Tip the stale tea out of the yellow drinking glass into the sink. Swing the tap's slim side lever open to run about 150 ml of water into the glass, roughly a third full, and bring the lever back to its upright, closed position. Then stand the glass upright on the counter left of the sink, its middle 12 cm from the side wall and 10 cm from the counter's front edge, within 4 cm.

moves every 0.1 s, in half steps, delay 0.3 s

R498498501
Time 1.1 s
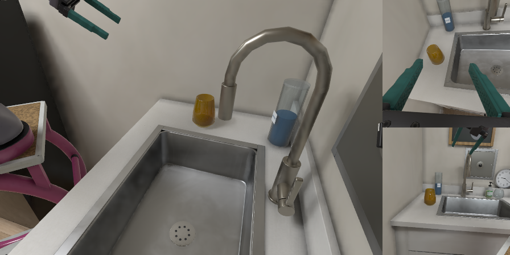C534 R442524407582556507487530406080e327450338

hold
R502500506498498501500
R511504513497494503500
R519508523497490503500
R526512531495488504500e529484534
R532514537494486506500e536482542
R541520543492482507500e548482547
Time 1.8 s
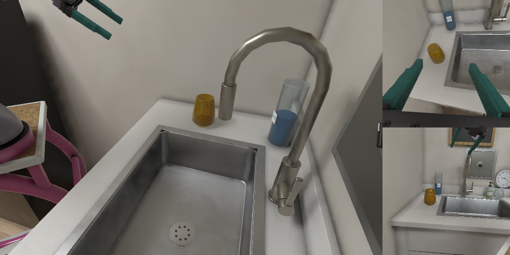C534 R444526410581558509491529405080e331449341

R548526547492478507500e560482549
R553532549492476507500e567484553
R560536549494474506500e575486556
R564540550494472508500e582490558
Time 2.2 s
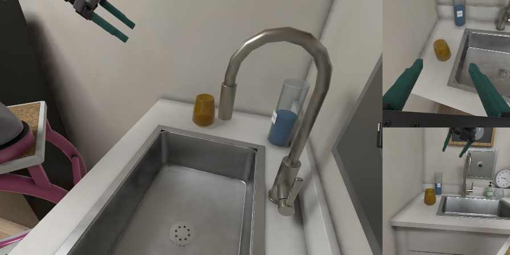C534 R453530419576563516502523403080e342445351

R567546546494472506500
R570552543496472506500
R569556539496470506500
R568558531497470503500
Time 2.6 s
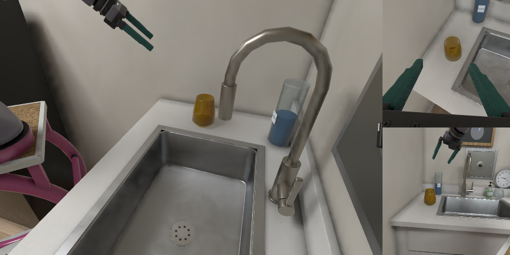C534 R468540430568568527521518404080e360442364

R566560525499472503500
R564562518498474501500
R558560514500476500500
R553558511500476500500
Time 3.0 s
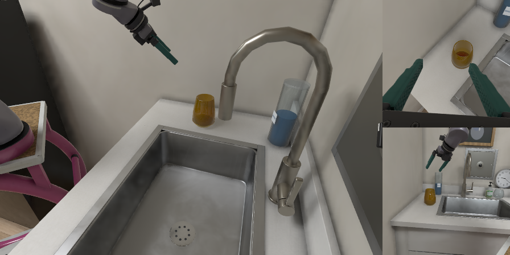C534 R483554438558571539541516410080e382446376

R546554505499478498500
R539550501501482497500
R531544498501486497500
R523536498502488499500
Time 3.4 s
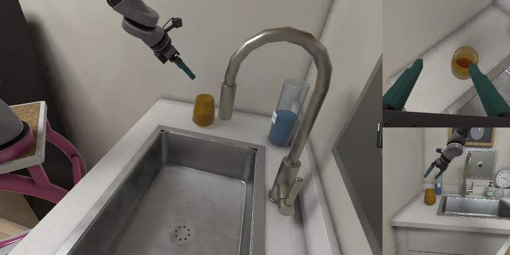C534 R496568440550572548556516419080e401453383

R516528498502490499500
R510518499501492497500
R504508499
hold
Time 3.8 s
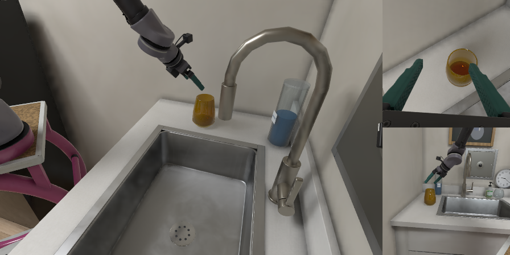C534 R502577440546571554564516425080e412458385

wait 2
R498498501
R499502503500500500460
R503516508500500500460
R507530514500500500460
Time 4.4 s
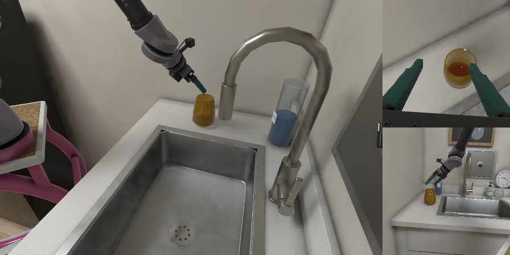C534 R503578439545570555565516426080e413459385

R511540519
R512542521500500500481
R511540519
R512536517
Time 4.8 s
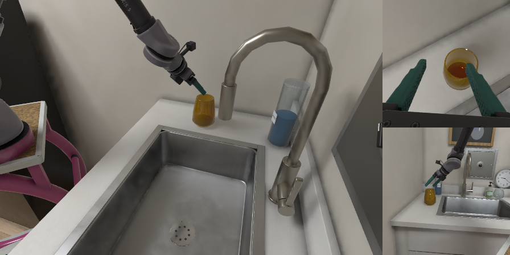C534 R504583442545570555565516426041e418463389

R510530516
R507522514
R503510508
hold
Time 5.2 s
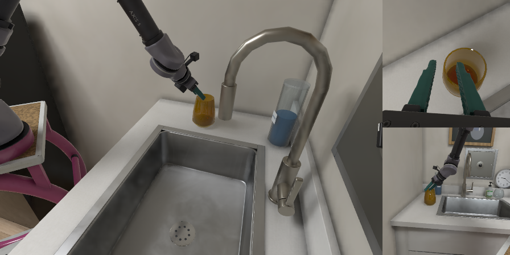C534 R507593446545571555565516426034e424469394

R497498499
R497498499500500500466
hold
hold
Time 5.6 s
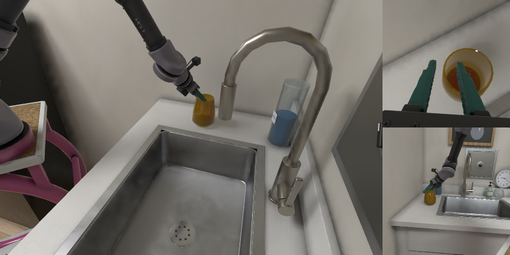C534 R508595447545570555565516426034e426471395

hold
hold
hold
hold
hold
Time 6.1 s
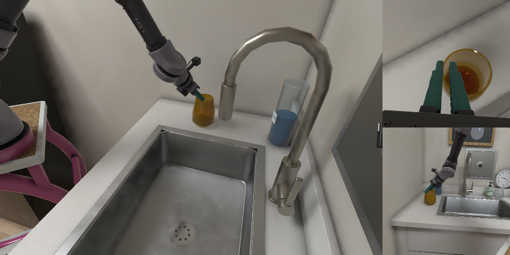C534 R508595447545571555565516426009e426471395

hold
hold
R496496501
hold
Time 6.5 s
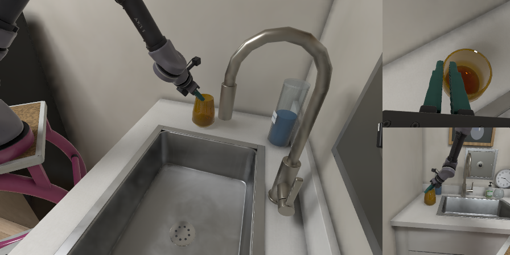C534 R508595447545571555565516426009e426471395

R496496501
R496496501
hold
hold
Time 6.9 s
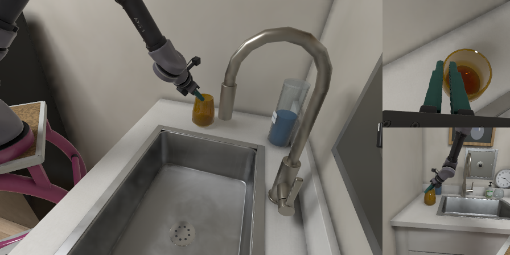C534 R508595447545571555565516426009e425471395

R498484501
R498466501
R496450489501506502500
R495438474506514504500
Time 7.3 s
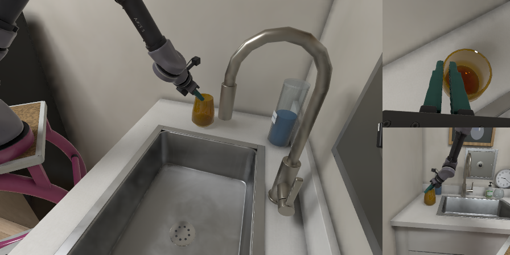C534 R508595447545571555565516426009e425470395

R493448451511524507500
R493470431515534512500
R490486419518540515500
R488488413519542517500
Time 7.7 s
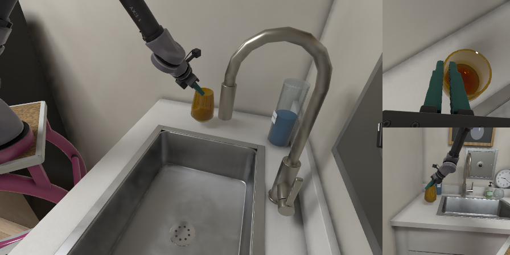C534 R508584443547570554559520422009e419463388

R488488413519542517500
R488490413521544516500
R490492417522544515500
R490492419524542513500
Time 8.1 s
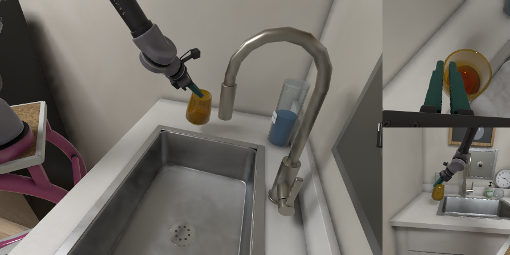C534 R506581425554569548530537412009e414459381

R491492420527540510500
R491494425531540508500
R494496428534540507500
R494496430537540504500
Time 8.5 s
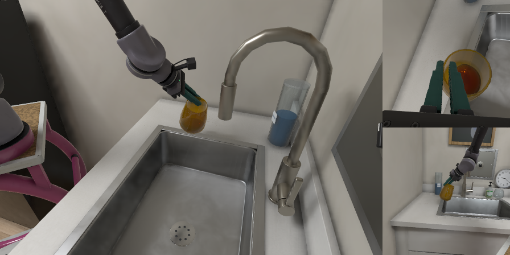C534 R504580407561568541496555416009e411456373

R493498432539540501500
R493498432539538501500
R495500436540538501500
R496500440542536498500
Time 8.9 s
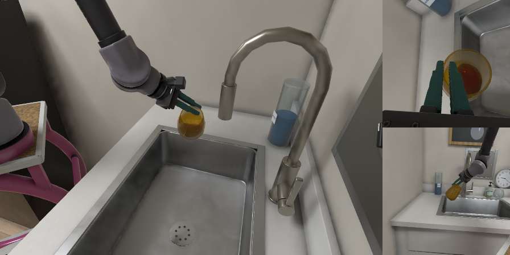C534 R504580390571559539470574440009e413457366

R495500449543530495500
R494500460544526493500
R494502472545520488500
R496502482545516484500
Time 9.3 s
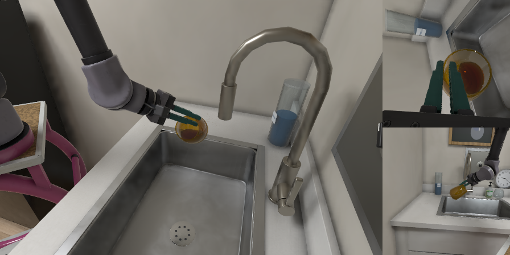C534 R503581377581548534458588476009e418460358

R495502487545512482500
R495498491540508482500
R495496491536504483500
R495494493535502484500
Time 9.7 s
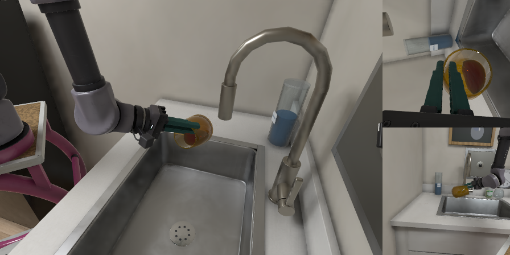C534 R503582371589529534465593513008e429470345

R494494494535500484500
R492492494533500484500
R493492492533500484500
R494492494533498484500
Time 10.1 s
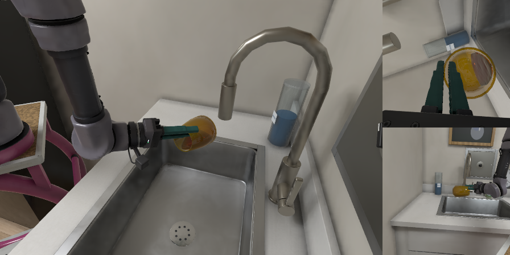C534 R502582369593508536477589539007e437483330

R494492494527498486500
R494492496519500489500
R495494498513500493500
hold
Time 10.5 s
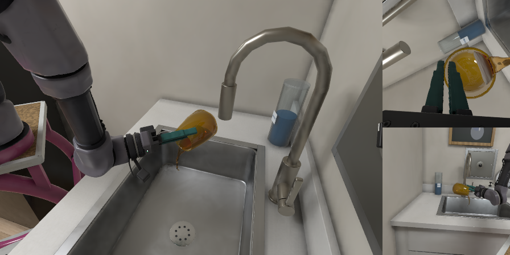C534 R501581367593489536486579560006e440496315

hold
hold
hold
hold
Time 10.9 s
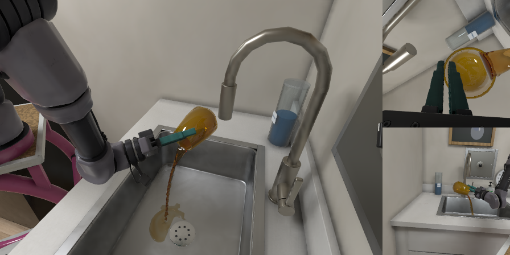C534 R501580366592483535489575566006e440500312

hold
hold
hold
hold
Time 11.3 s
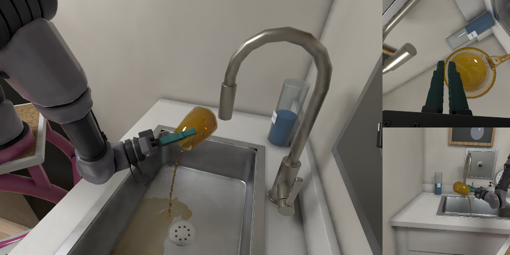C534 R501580366592483535489575566006e440500312

hold
hold
hold
hold
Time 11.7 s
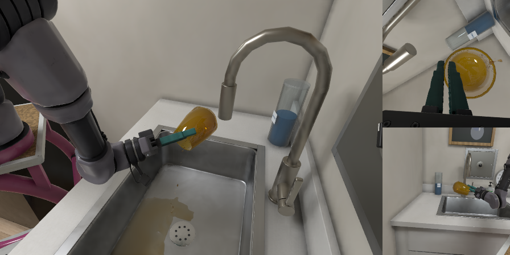C534 R501580366592483535489575566006e440499312

hold
hold
hold
hold
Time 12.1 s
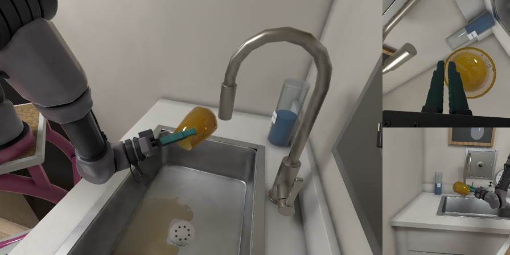C534 R501580366592483535489575566006e440499312

hold
hold
hold
hold
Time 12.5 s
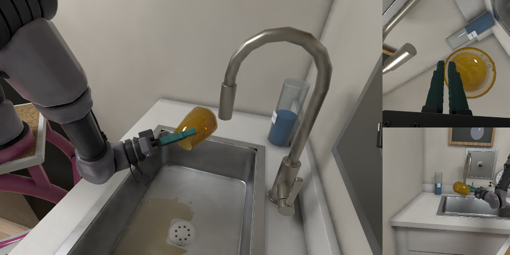C534 R501580366592483535489575566006e440499312

hold
hold
hold
hold
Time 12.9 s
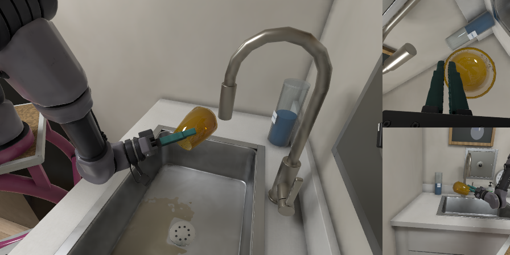C534 R501580366592483535489575566006e440499312

hold
hold
hold
hold
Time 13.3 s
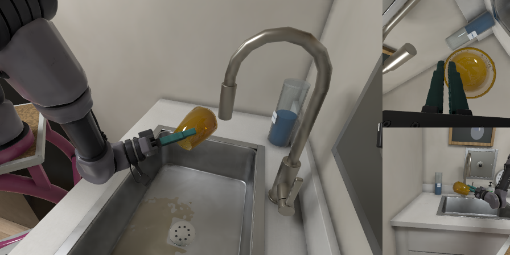C534 R501580366592483535489575566006e440499312

R499498503492500503500
R500502506484500508500
R502504512472498516500
R505508513462496524500
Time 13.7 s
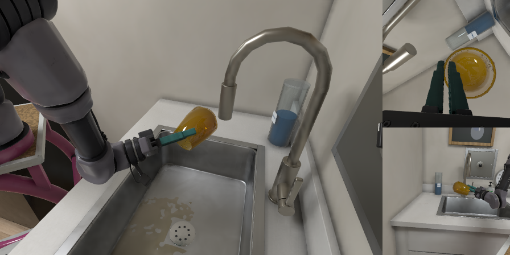C534 R501581366592484535489575565006e440498313

R505512515450496528500e466398614
R505518515444496533500e454402622
R503528514442492533500e452418617
R502538512439488532500e460440603
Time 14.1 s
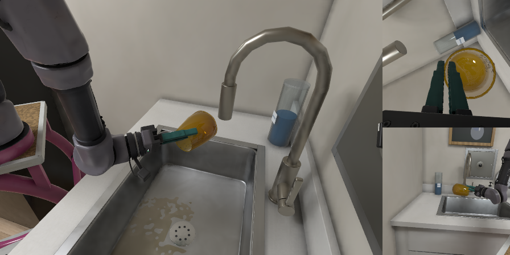C534 R502583368592506539476587544006e436480333

R503552509439482532500e475466585
R503564509441476531500
R503570508443474531500
R501572504442472529500
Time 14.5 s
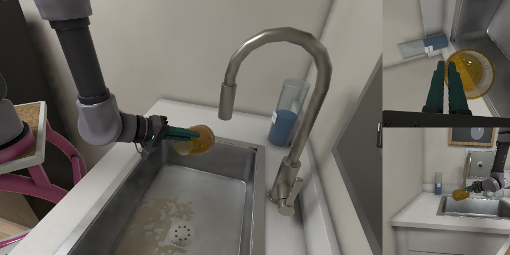C534 R504591371583545534453588499006e428467355

R503570501445468524500
R506568500447466517500
R509562497453462510500
R513556493458458506500
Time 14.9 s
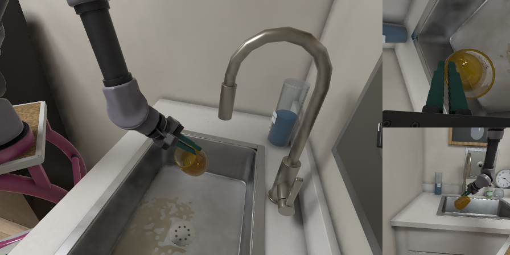C534 R505607372563574523441565452006e432470370

R516552490460454501500
R518550491464452500500
R524550489468456499500
R531548485472464499500
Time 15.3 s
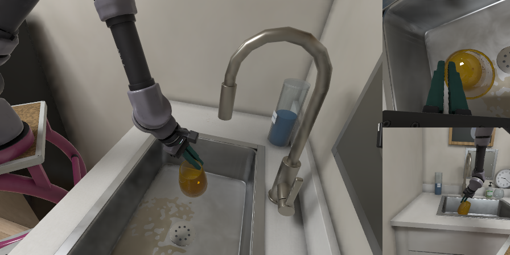C534 R508621371552585512458538417006e440480383

R538540487483478500500
R543530485491492499500
R532522489497498499500
R517514494
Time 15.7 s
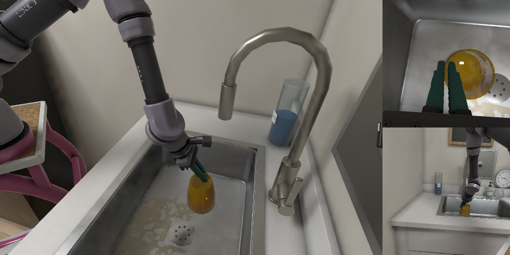C534 R514633369549587508486517402006e447493389

R506510498
R502508499
R498506501
hold
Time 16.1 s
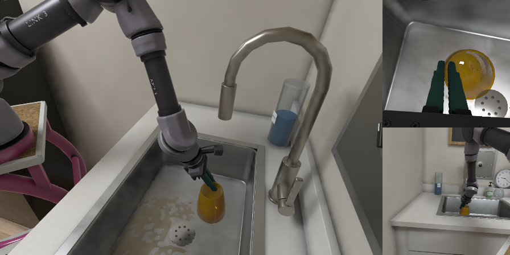C534 R521638366549587508489516402005e451498388

hold
hold
R497506499
hold
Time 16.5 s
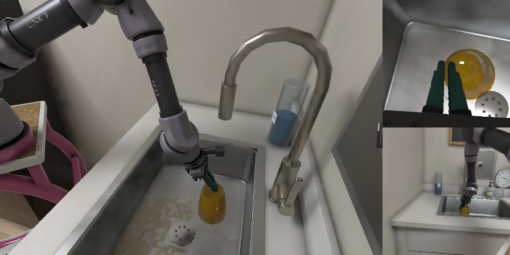C534 R521639367548587508488515402005e451498388

hold
hold
hold
hold
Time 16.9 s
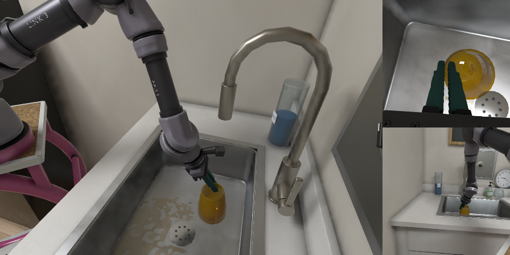C534 R521639367548587508488515402005e451498388

hold
hold
hold
hold
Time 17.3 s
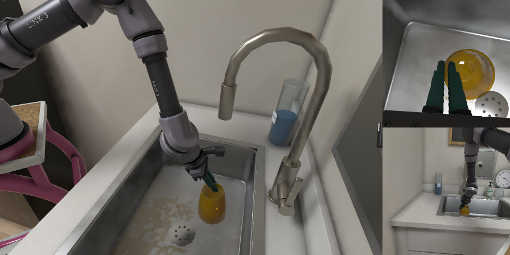C534 R521639367548587508488515402005e451498388

hold
hold
hold
hold
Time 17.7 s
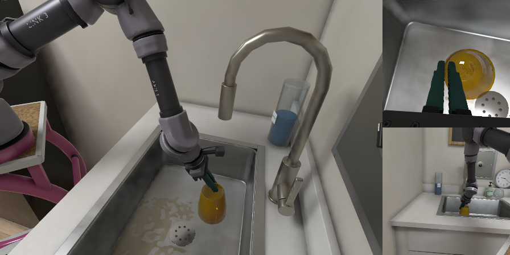C534 R521639367548587508488515402005e451498388

hold
hold
hold
hold
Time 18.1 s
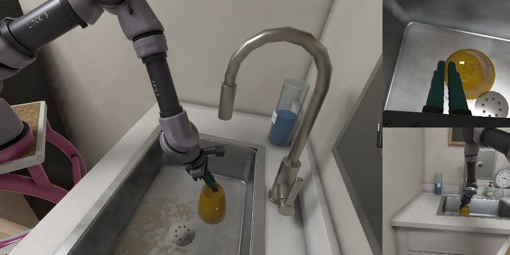C534 R521639367548587508488515402005e451498388

hold
hold
R498496501500500500500
hold
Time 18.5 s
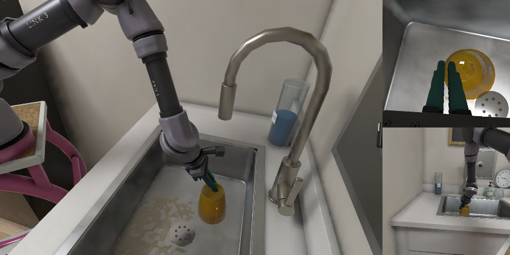C534 R521639367548587508488515402005e451498388

hold
hold
R498496501499500498529
R498498501
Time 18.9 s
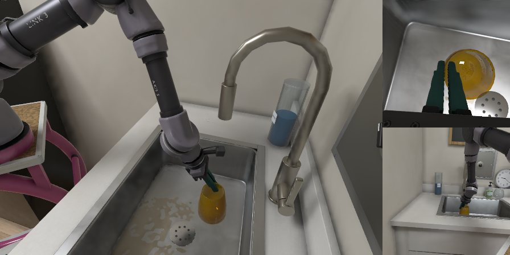C534 R521639367548587508488515402005e451498387

R496498501500500500500
hold
hold
hold
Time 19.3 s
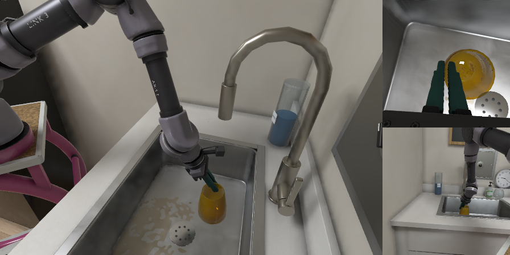C534 R521639367548587508488515402005e451498388

R498496501
R496488499
R489478498
R480460492499500498500
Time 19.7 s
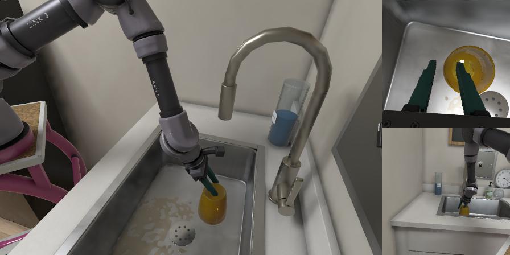C534 R521639367548587508488515402034e451498388

R472442487499500496506
R467436465498500494500
R464448439496500489500
R461458414493500486500
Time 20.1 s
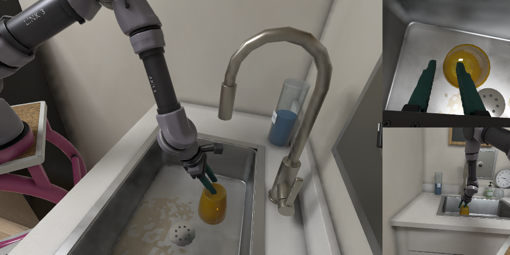C534 R519633365549587507489515402034e447491387

R462462403491500482500
R474456397493500479500
R493444401490498478500
R522430418490500478500
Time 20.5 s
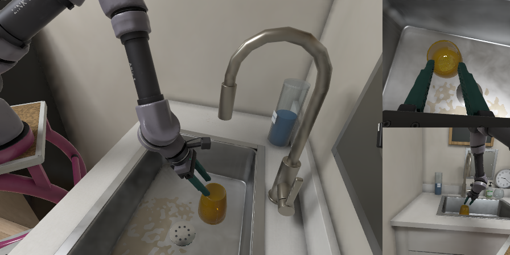C534 R511622350557582504490512401040e444486385

R553422441490500478500
R574420463491500480500
R585420483494500483500
R591422493495500485500
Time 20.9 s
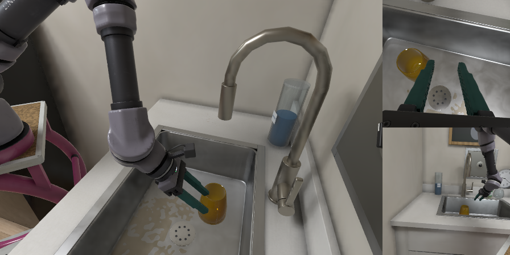C534 R513610331569572499492507401040e442482378

R589424494493500486500
R579432496493500487500
R566442496496500489500
R549456495497500491500
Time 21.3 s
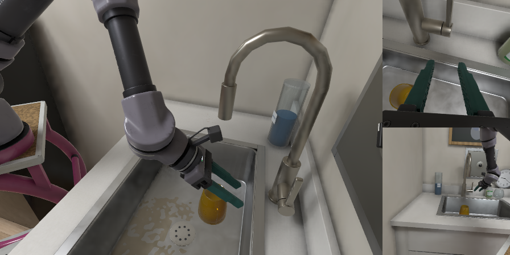C534 R532593326578563496493503400040e441480379

R533468497497500492500
R517480500
hold
hold
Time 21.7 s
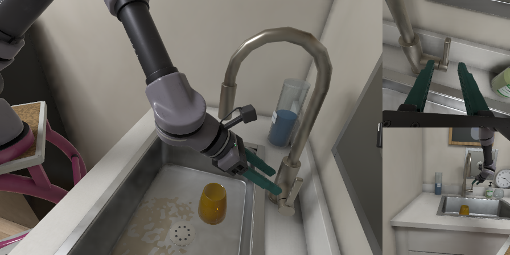C534 R546582325582557494493500400040e441481378

R498500501
R513508500
R529518498
R542528498
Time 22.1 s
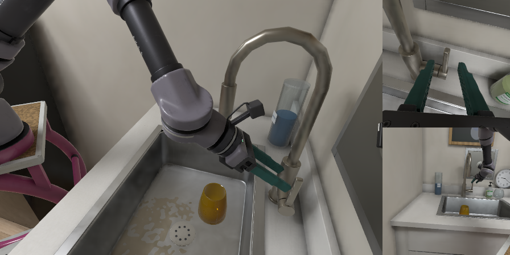C534 R548581325583556494493500400040e441481378

R546530499
R540526499
R529516498
R515506499499500498500
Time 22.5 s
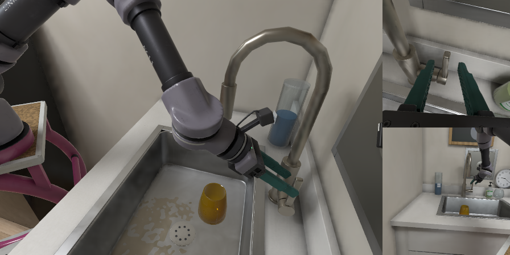C534 R556586325582556494493500400040e448489377

hold
hold
R496496501500500500494
hold
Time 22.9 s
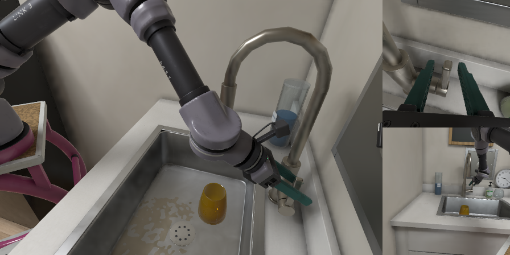C534 R561590324583556494493500400040e451493376

hold
hold
R496496501500500500494
hold
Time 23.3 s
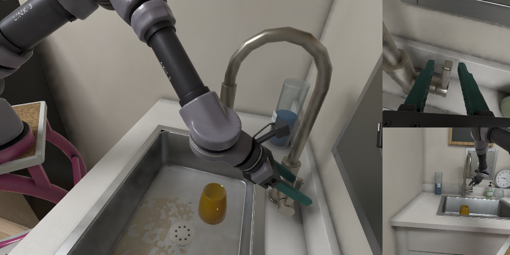C534 R561590324583556494493500400034e450493376

R498496501500500500494
hold
R496498499500500500494
hold
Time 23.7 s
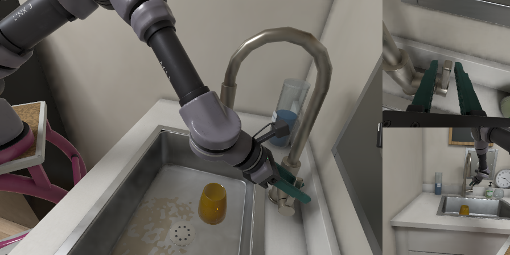C534 R561590324583556494493500400022e450493376

R498496501499500498494
hold
hold
R498496501500500500500
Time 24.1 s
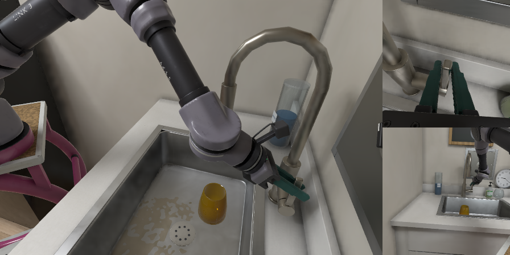C534 R561590324583556494493500400015e450493376

R498496501500500500495
hold
hold
R491494503495498487500
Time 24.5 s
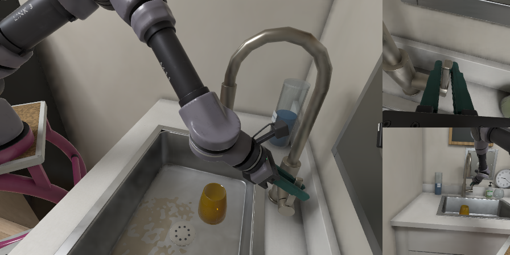C534 R561590324583556494493500400015e450493377

R483492506492498471504
R479492507490500465500
R479492507489500463500
R477494508489498463500
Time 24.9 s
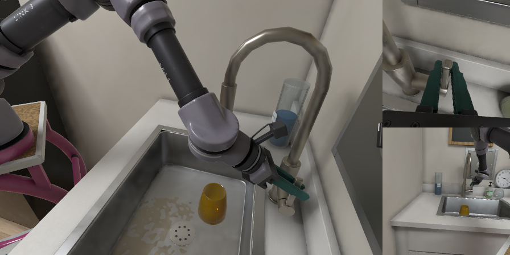C534 R560590325587549493492499400015e451496381

R477496508487498464500
R479500507487498464500
R479500507489498468500
R483502506489498474500
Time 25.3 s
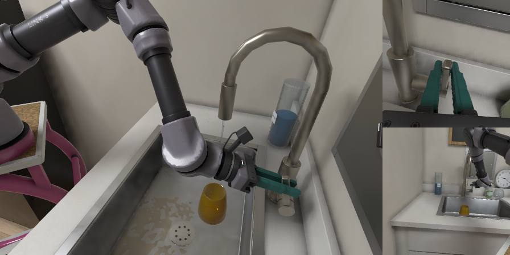C534 R556589326597522489491493401015e455504386

R487502505490498478500e517534483
R491502503493498487500
hold
hold
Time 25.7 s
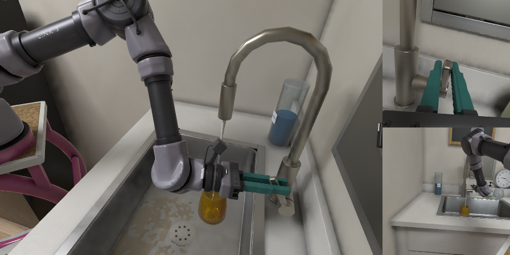C534 R552589327599497488488489401015e459513384

hold
hold
hold
hold
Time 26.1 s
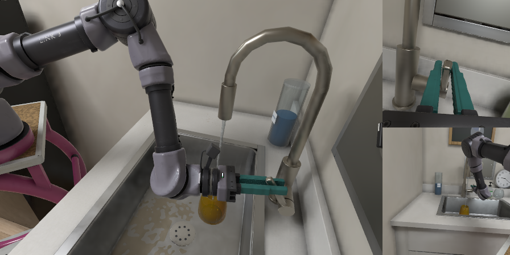C534 R552589327599493489488488401015e460514383

hold
hold
hold
hold
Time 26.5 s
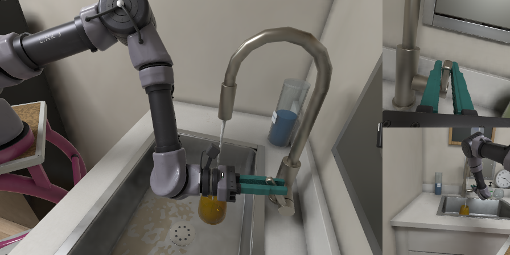C534 R552589327599493489488488401015e460514383

hold
hold
hold
hold
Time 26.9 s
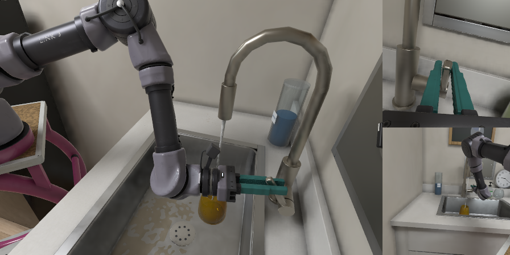C534 R552589327599493489488488401015e460514383

hold
hold
hold
hold
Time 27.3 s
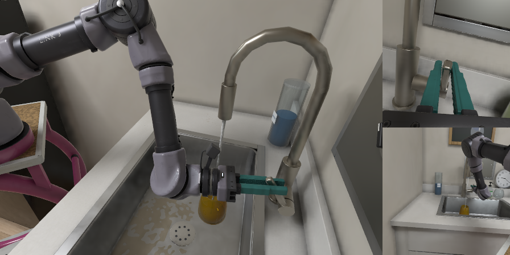C534 R552589327599493489488488401015e460514383

hold
hold
hold
hold
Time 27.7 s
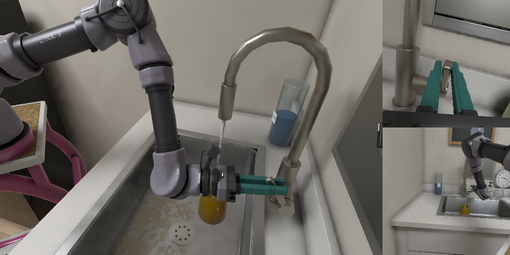C534 R552589327599494489488488401015e460514383

hold
hold
hold
hold
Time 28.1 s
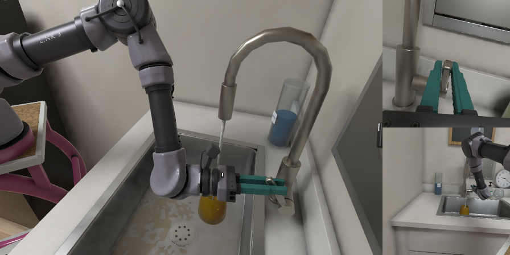C534 R552589327599494489488488401015e460514383

R500500500499500504500
R506498500503498516500
R514496497508498529500
R520496495508498535500
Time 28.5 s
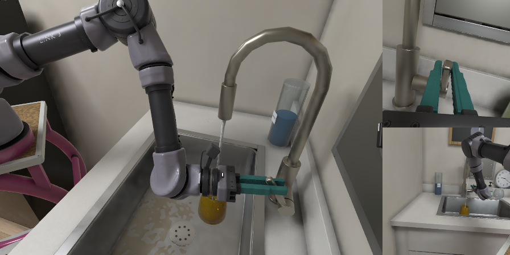C534 R552589327599494489488488401015e460514383

R520496495509500537500
R520498495511500537500
R520498495511498537500
R518500496510498535500
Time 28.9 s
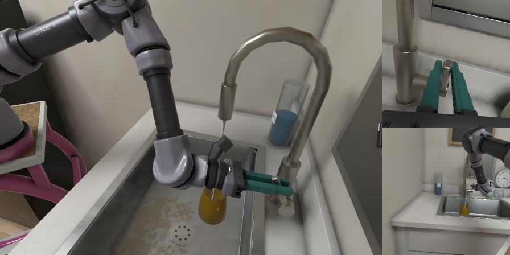C534 R555589326598517490491492401015e455504386

R516500497509498533500
R512500498507498527500
R509498497505498521500
Re496486470
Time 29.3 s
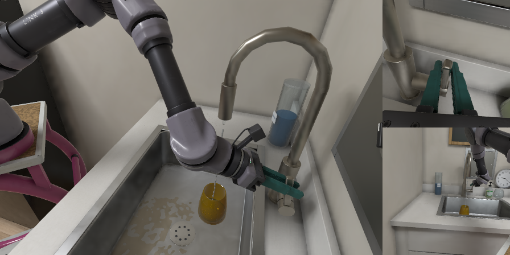C534 R559590325589546492492498400015e451495380

R500494500501498502500
hold
hold
R496496501500500500500
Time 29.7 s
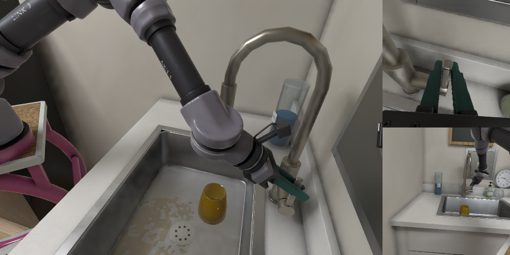C534 R561591324581558494492500400015e450492375

hold
hold
hold
R496496501500500500500
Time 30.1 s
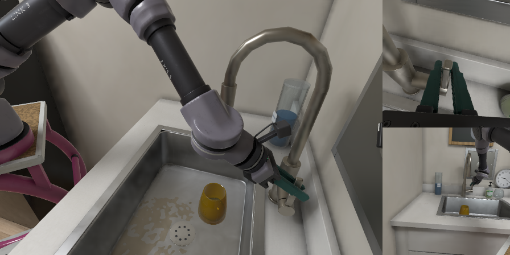C534 R561591324581558493492500400015e450492375

hold
hold
hold
R496496501500498500525
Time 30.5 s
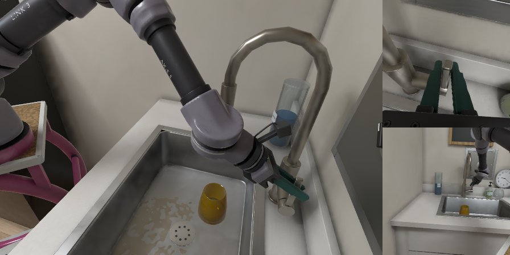C534 R561591324581558493491500400015e450492375

hold
hold
hold
hold
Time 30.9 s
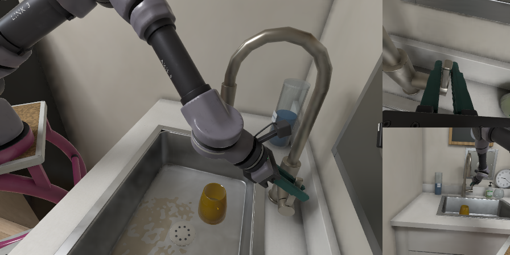C534 R561591324581558493491500400015e450492375

hold
hold
R490488501
R477478502501498497540
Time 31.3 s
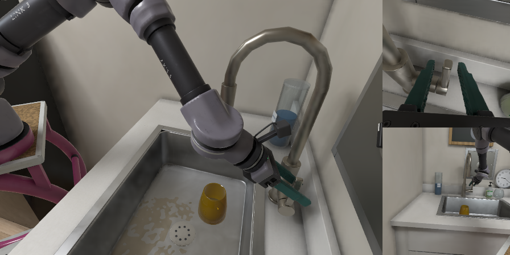C534 R561591324581558493492500400040e450492375

R456472503
R436474505500498500500
R420494507
R408528509499496503500
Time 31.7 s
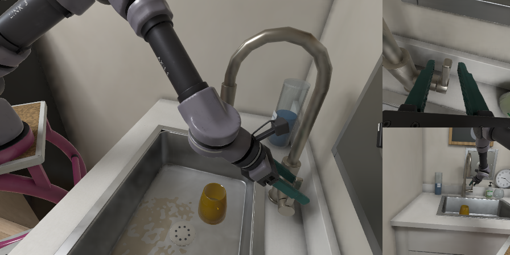C534 R558588324582557494493501400040e447488375

R401554509499492503500
R399562508501492502500
R399564508501494502500
R401566514499492503500
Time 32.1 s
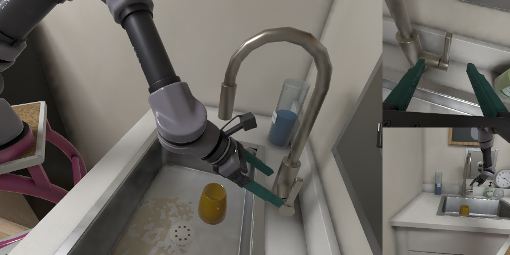C534 R540591326581558496495500400080e443483378

R405568525499490504500
R411570538499490504500
R434566559499488504500
R466558584501488504500
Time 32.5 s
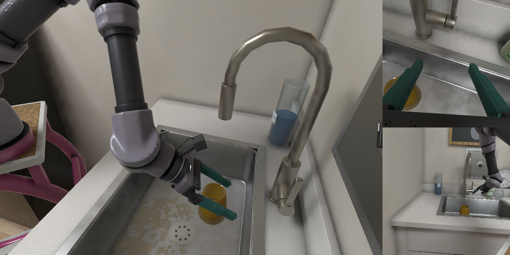C534 R518606328580560501501499400080e446487377

R490544593501488504500
R505532585499488504500
R508520565499492504500
R505514545
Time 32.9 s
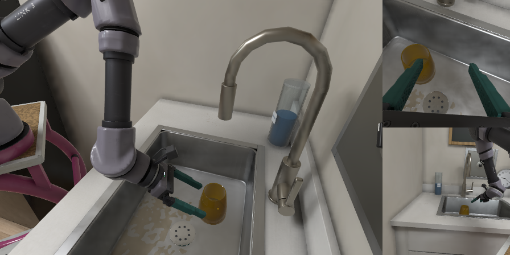C534 R507620343578562508510500400080e450495384

R502506525500498500500
R500500511500498500500
R498496501
hold
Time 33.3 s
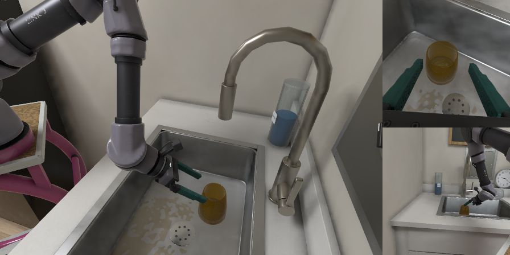C534 R508625356576564511515500401080e450497391

hold
R498496501
R501498502
R514508504
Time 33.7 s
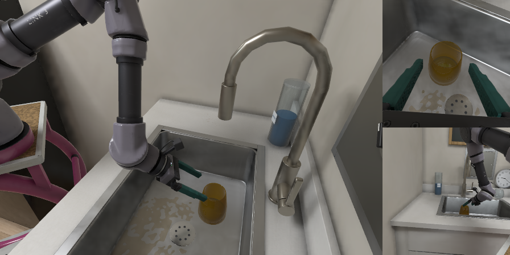C534 R509625356576564512515500401080e450497391

R527520505e514522497
R534528507
R536528506
R536526506
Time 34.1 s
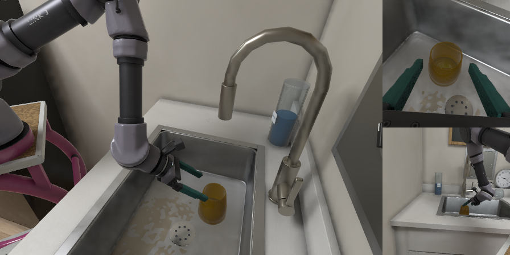C534 R511627357576564512515500401080e451500391

R532524506
R525522506
R521516505
R510506503
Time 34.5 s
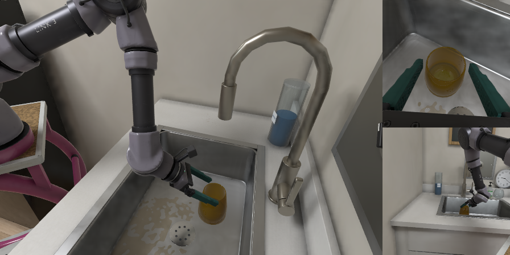C534 R520633358576564512515500401080e455507392

hold
R496496501500500500460
R498496501500500500460
R498496501500500500460
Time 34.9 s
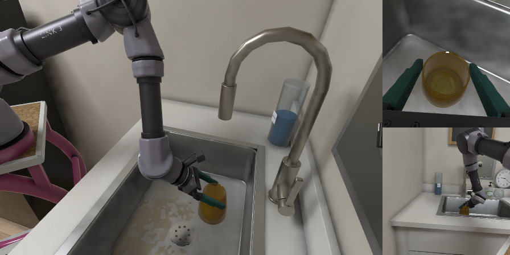C534 R524637358576564512515500401080e456510392

R498496501500500500460
R496496501499500498490
R496496501499500498490
R498498501500500500490
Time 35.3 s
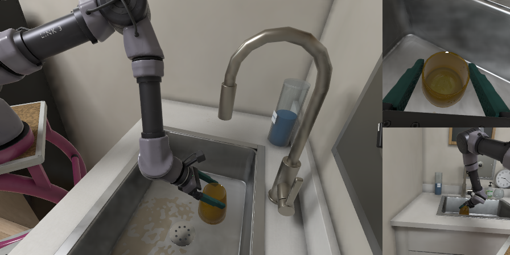C534 R524637359576564512515500401076e456510392

hold
hold
hold
hold
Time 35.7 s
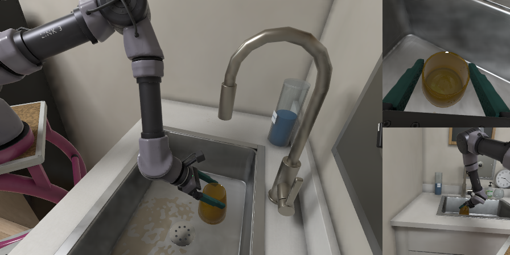C534 R524637359576564512515500401076e456510392

R496480501
R496460501
R492438507500496500500
R481424517500494500500
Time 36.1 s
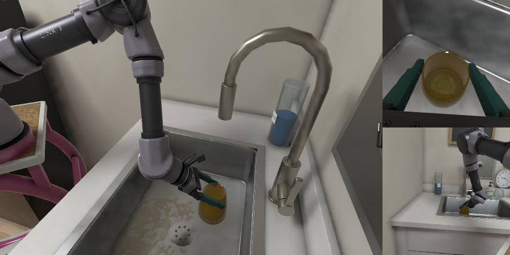C534 R523637359576564512515500401076e455509392

R466416531500492500500
R456414545500488500500
R450412551498484501500e434414504
R447410555498484501500
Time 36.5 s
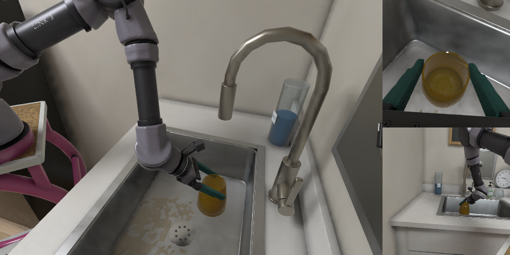C534 R521623361575565514518500402076e447495394

R447410555500484500500
R446410557500482500500
R447416565500482500500
R447422574500482500500
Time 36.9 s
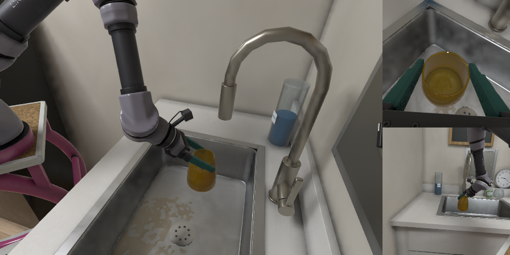C534 R510605372572566522529500404076e431476395

R451436585500480500500
R455450594500480500500
R460466603502480499500
R464480608502482499500
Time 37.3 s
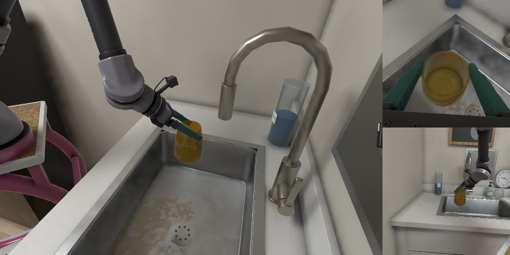C534 R499588387568566531542500409076e411461393

R468492613499482498500
R470496612499482498500
R470498612500480500500
R470498612500482500500
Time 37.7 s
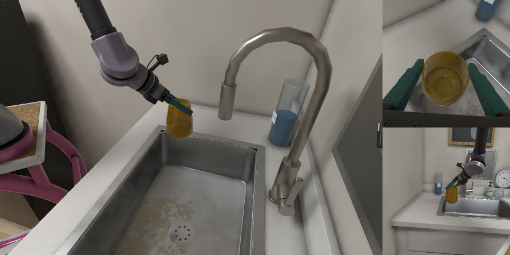C534 R491582410563566541554500416076e401457397

R470496612502482499500
R469498611502482499500
R470498608500482500500
R471500604500482500500
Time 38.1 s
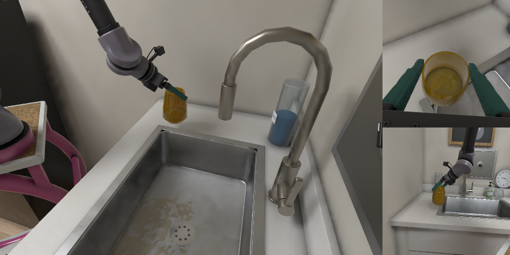C534 R484583435557566549565499424076e397458405

R474506590500484500500
R480516571500488500500
R487528541
R494536513
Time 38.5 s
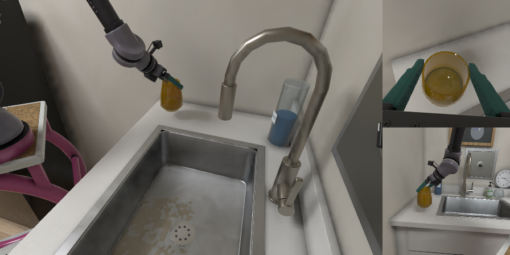C534 R478584458550566556575500434076e395461412

R496530501
R497520499
R497514499
R497510499
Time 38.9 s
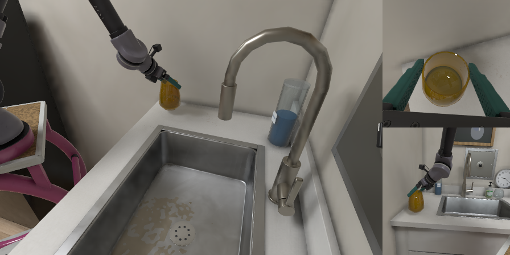C534 R476591466548566558577500437076e397466419

R497504499
hold
hold
R497500499500500500510
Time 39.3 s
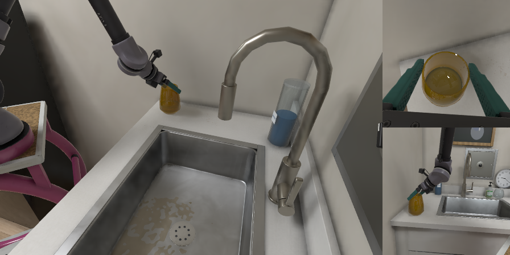C534 R476594466548566558577500437076e399468421

hold
R494496494
R486486486
R479470478
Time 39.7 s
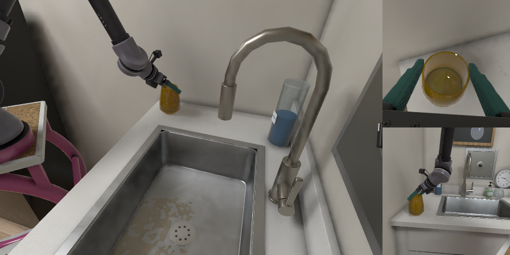C534 R476594466548566559577500437076e399468421

R472458468
R466450459
R463444456
R461438456
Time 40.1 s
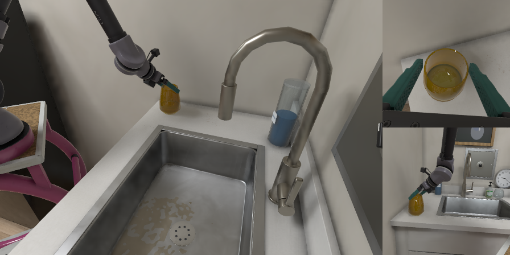C534 R473590463548566558577500437080e395463416

R461432454
R461434456
R468442463
R475454471
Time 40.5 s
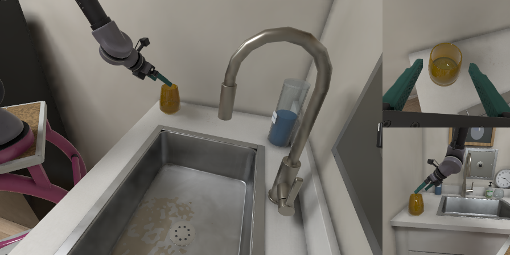C534 R466578453548566558577500437080e385452399

R482468479
R490480489
hold
hold
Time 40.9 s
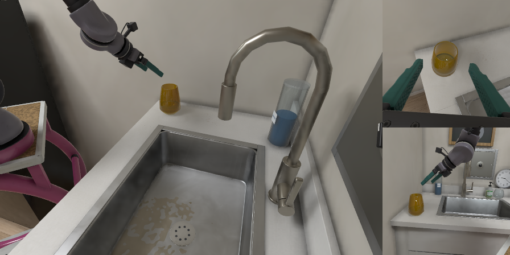C534 R459567445548566558577500437080e376446384

hold
hold
hold
hold
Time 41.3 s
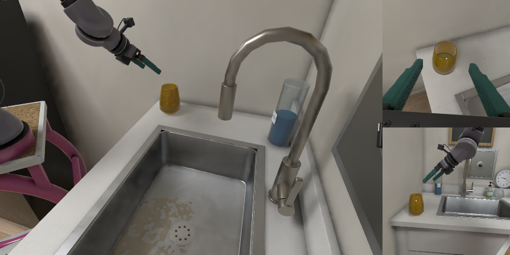C534 R459565444548566558577500437080e376445382

R497498499
hold
hold
hold
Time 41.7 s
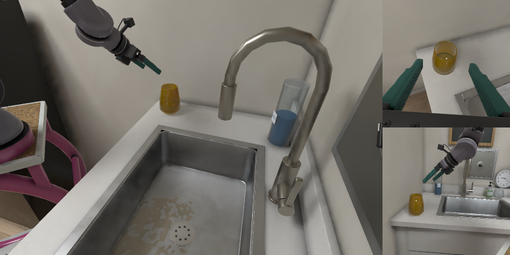C534 R459565444548566558577500437080e376445382

hold
hold
hold
hold
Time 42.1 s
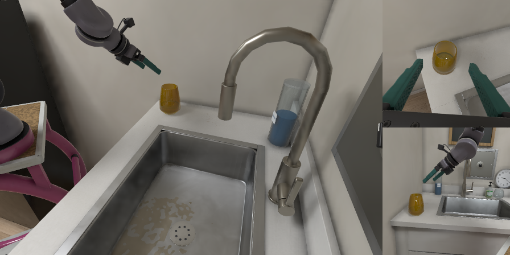C534 R459565444548566558577500437080e376445382

hold
hold
hold
hold
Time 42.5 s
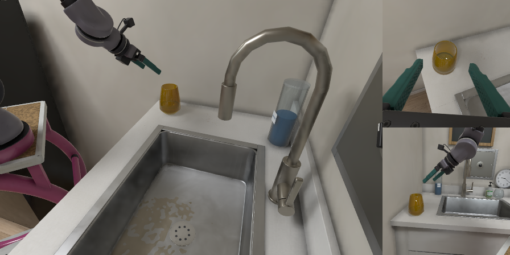C534 R459565444548566558577500437080e376445382

done
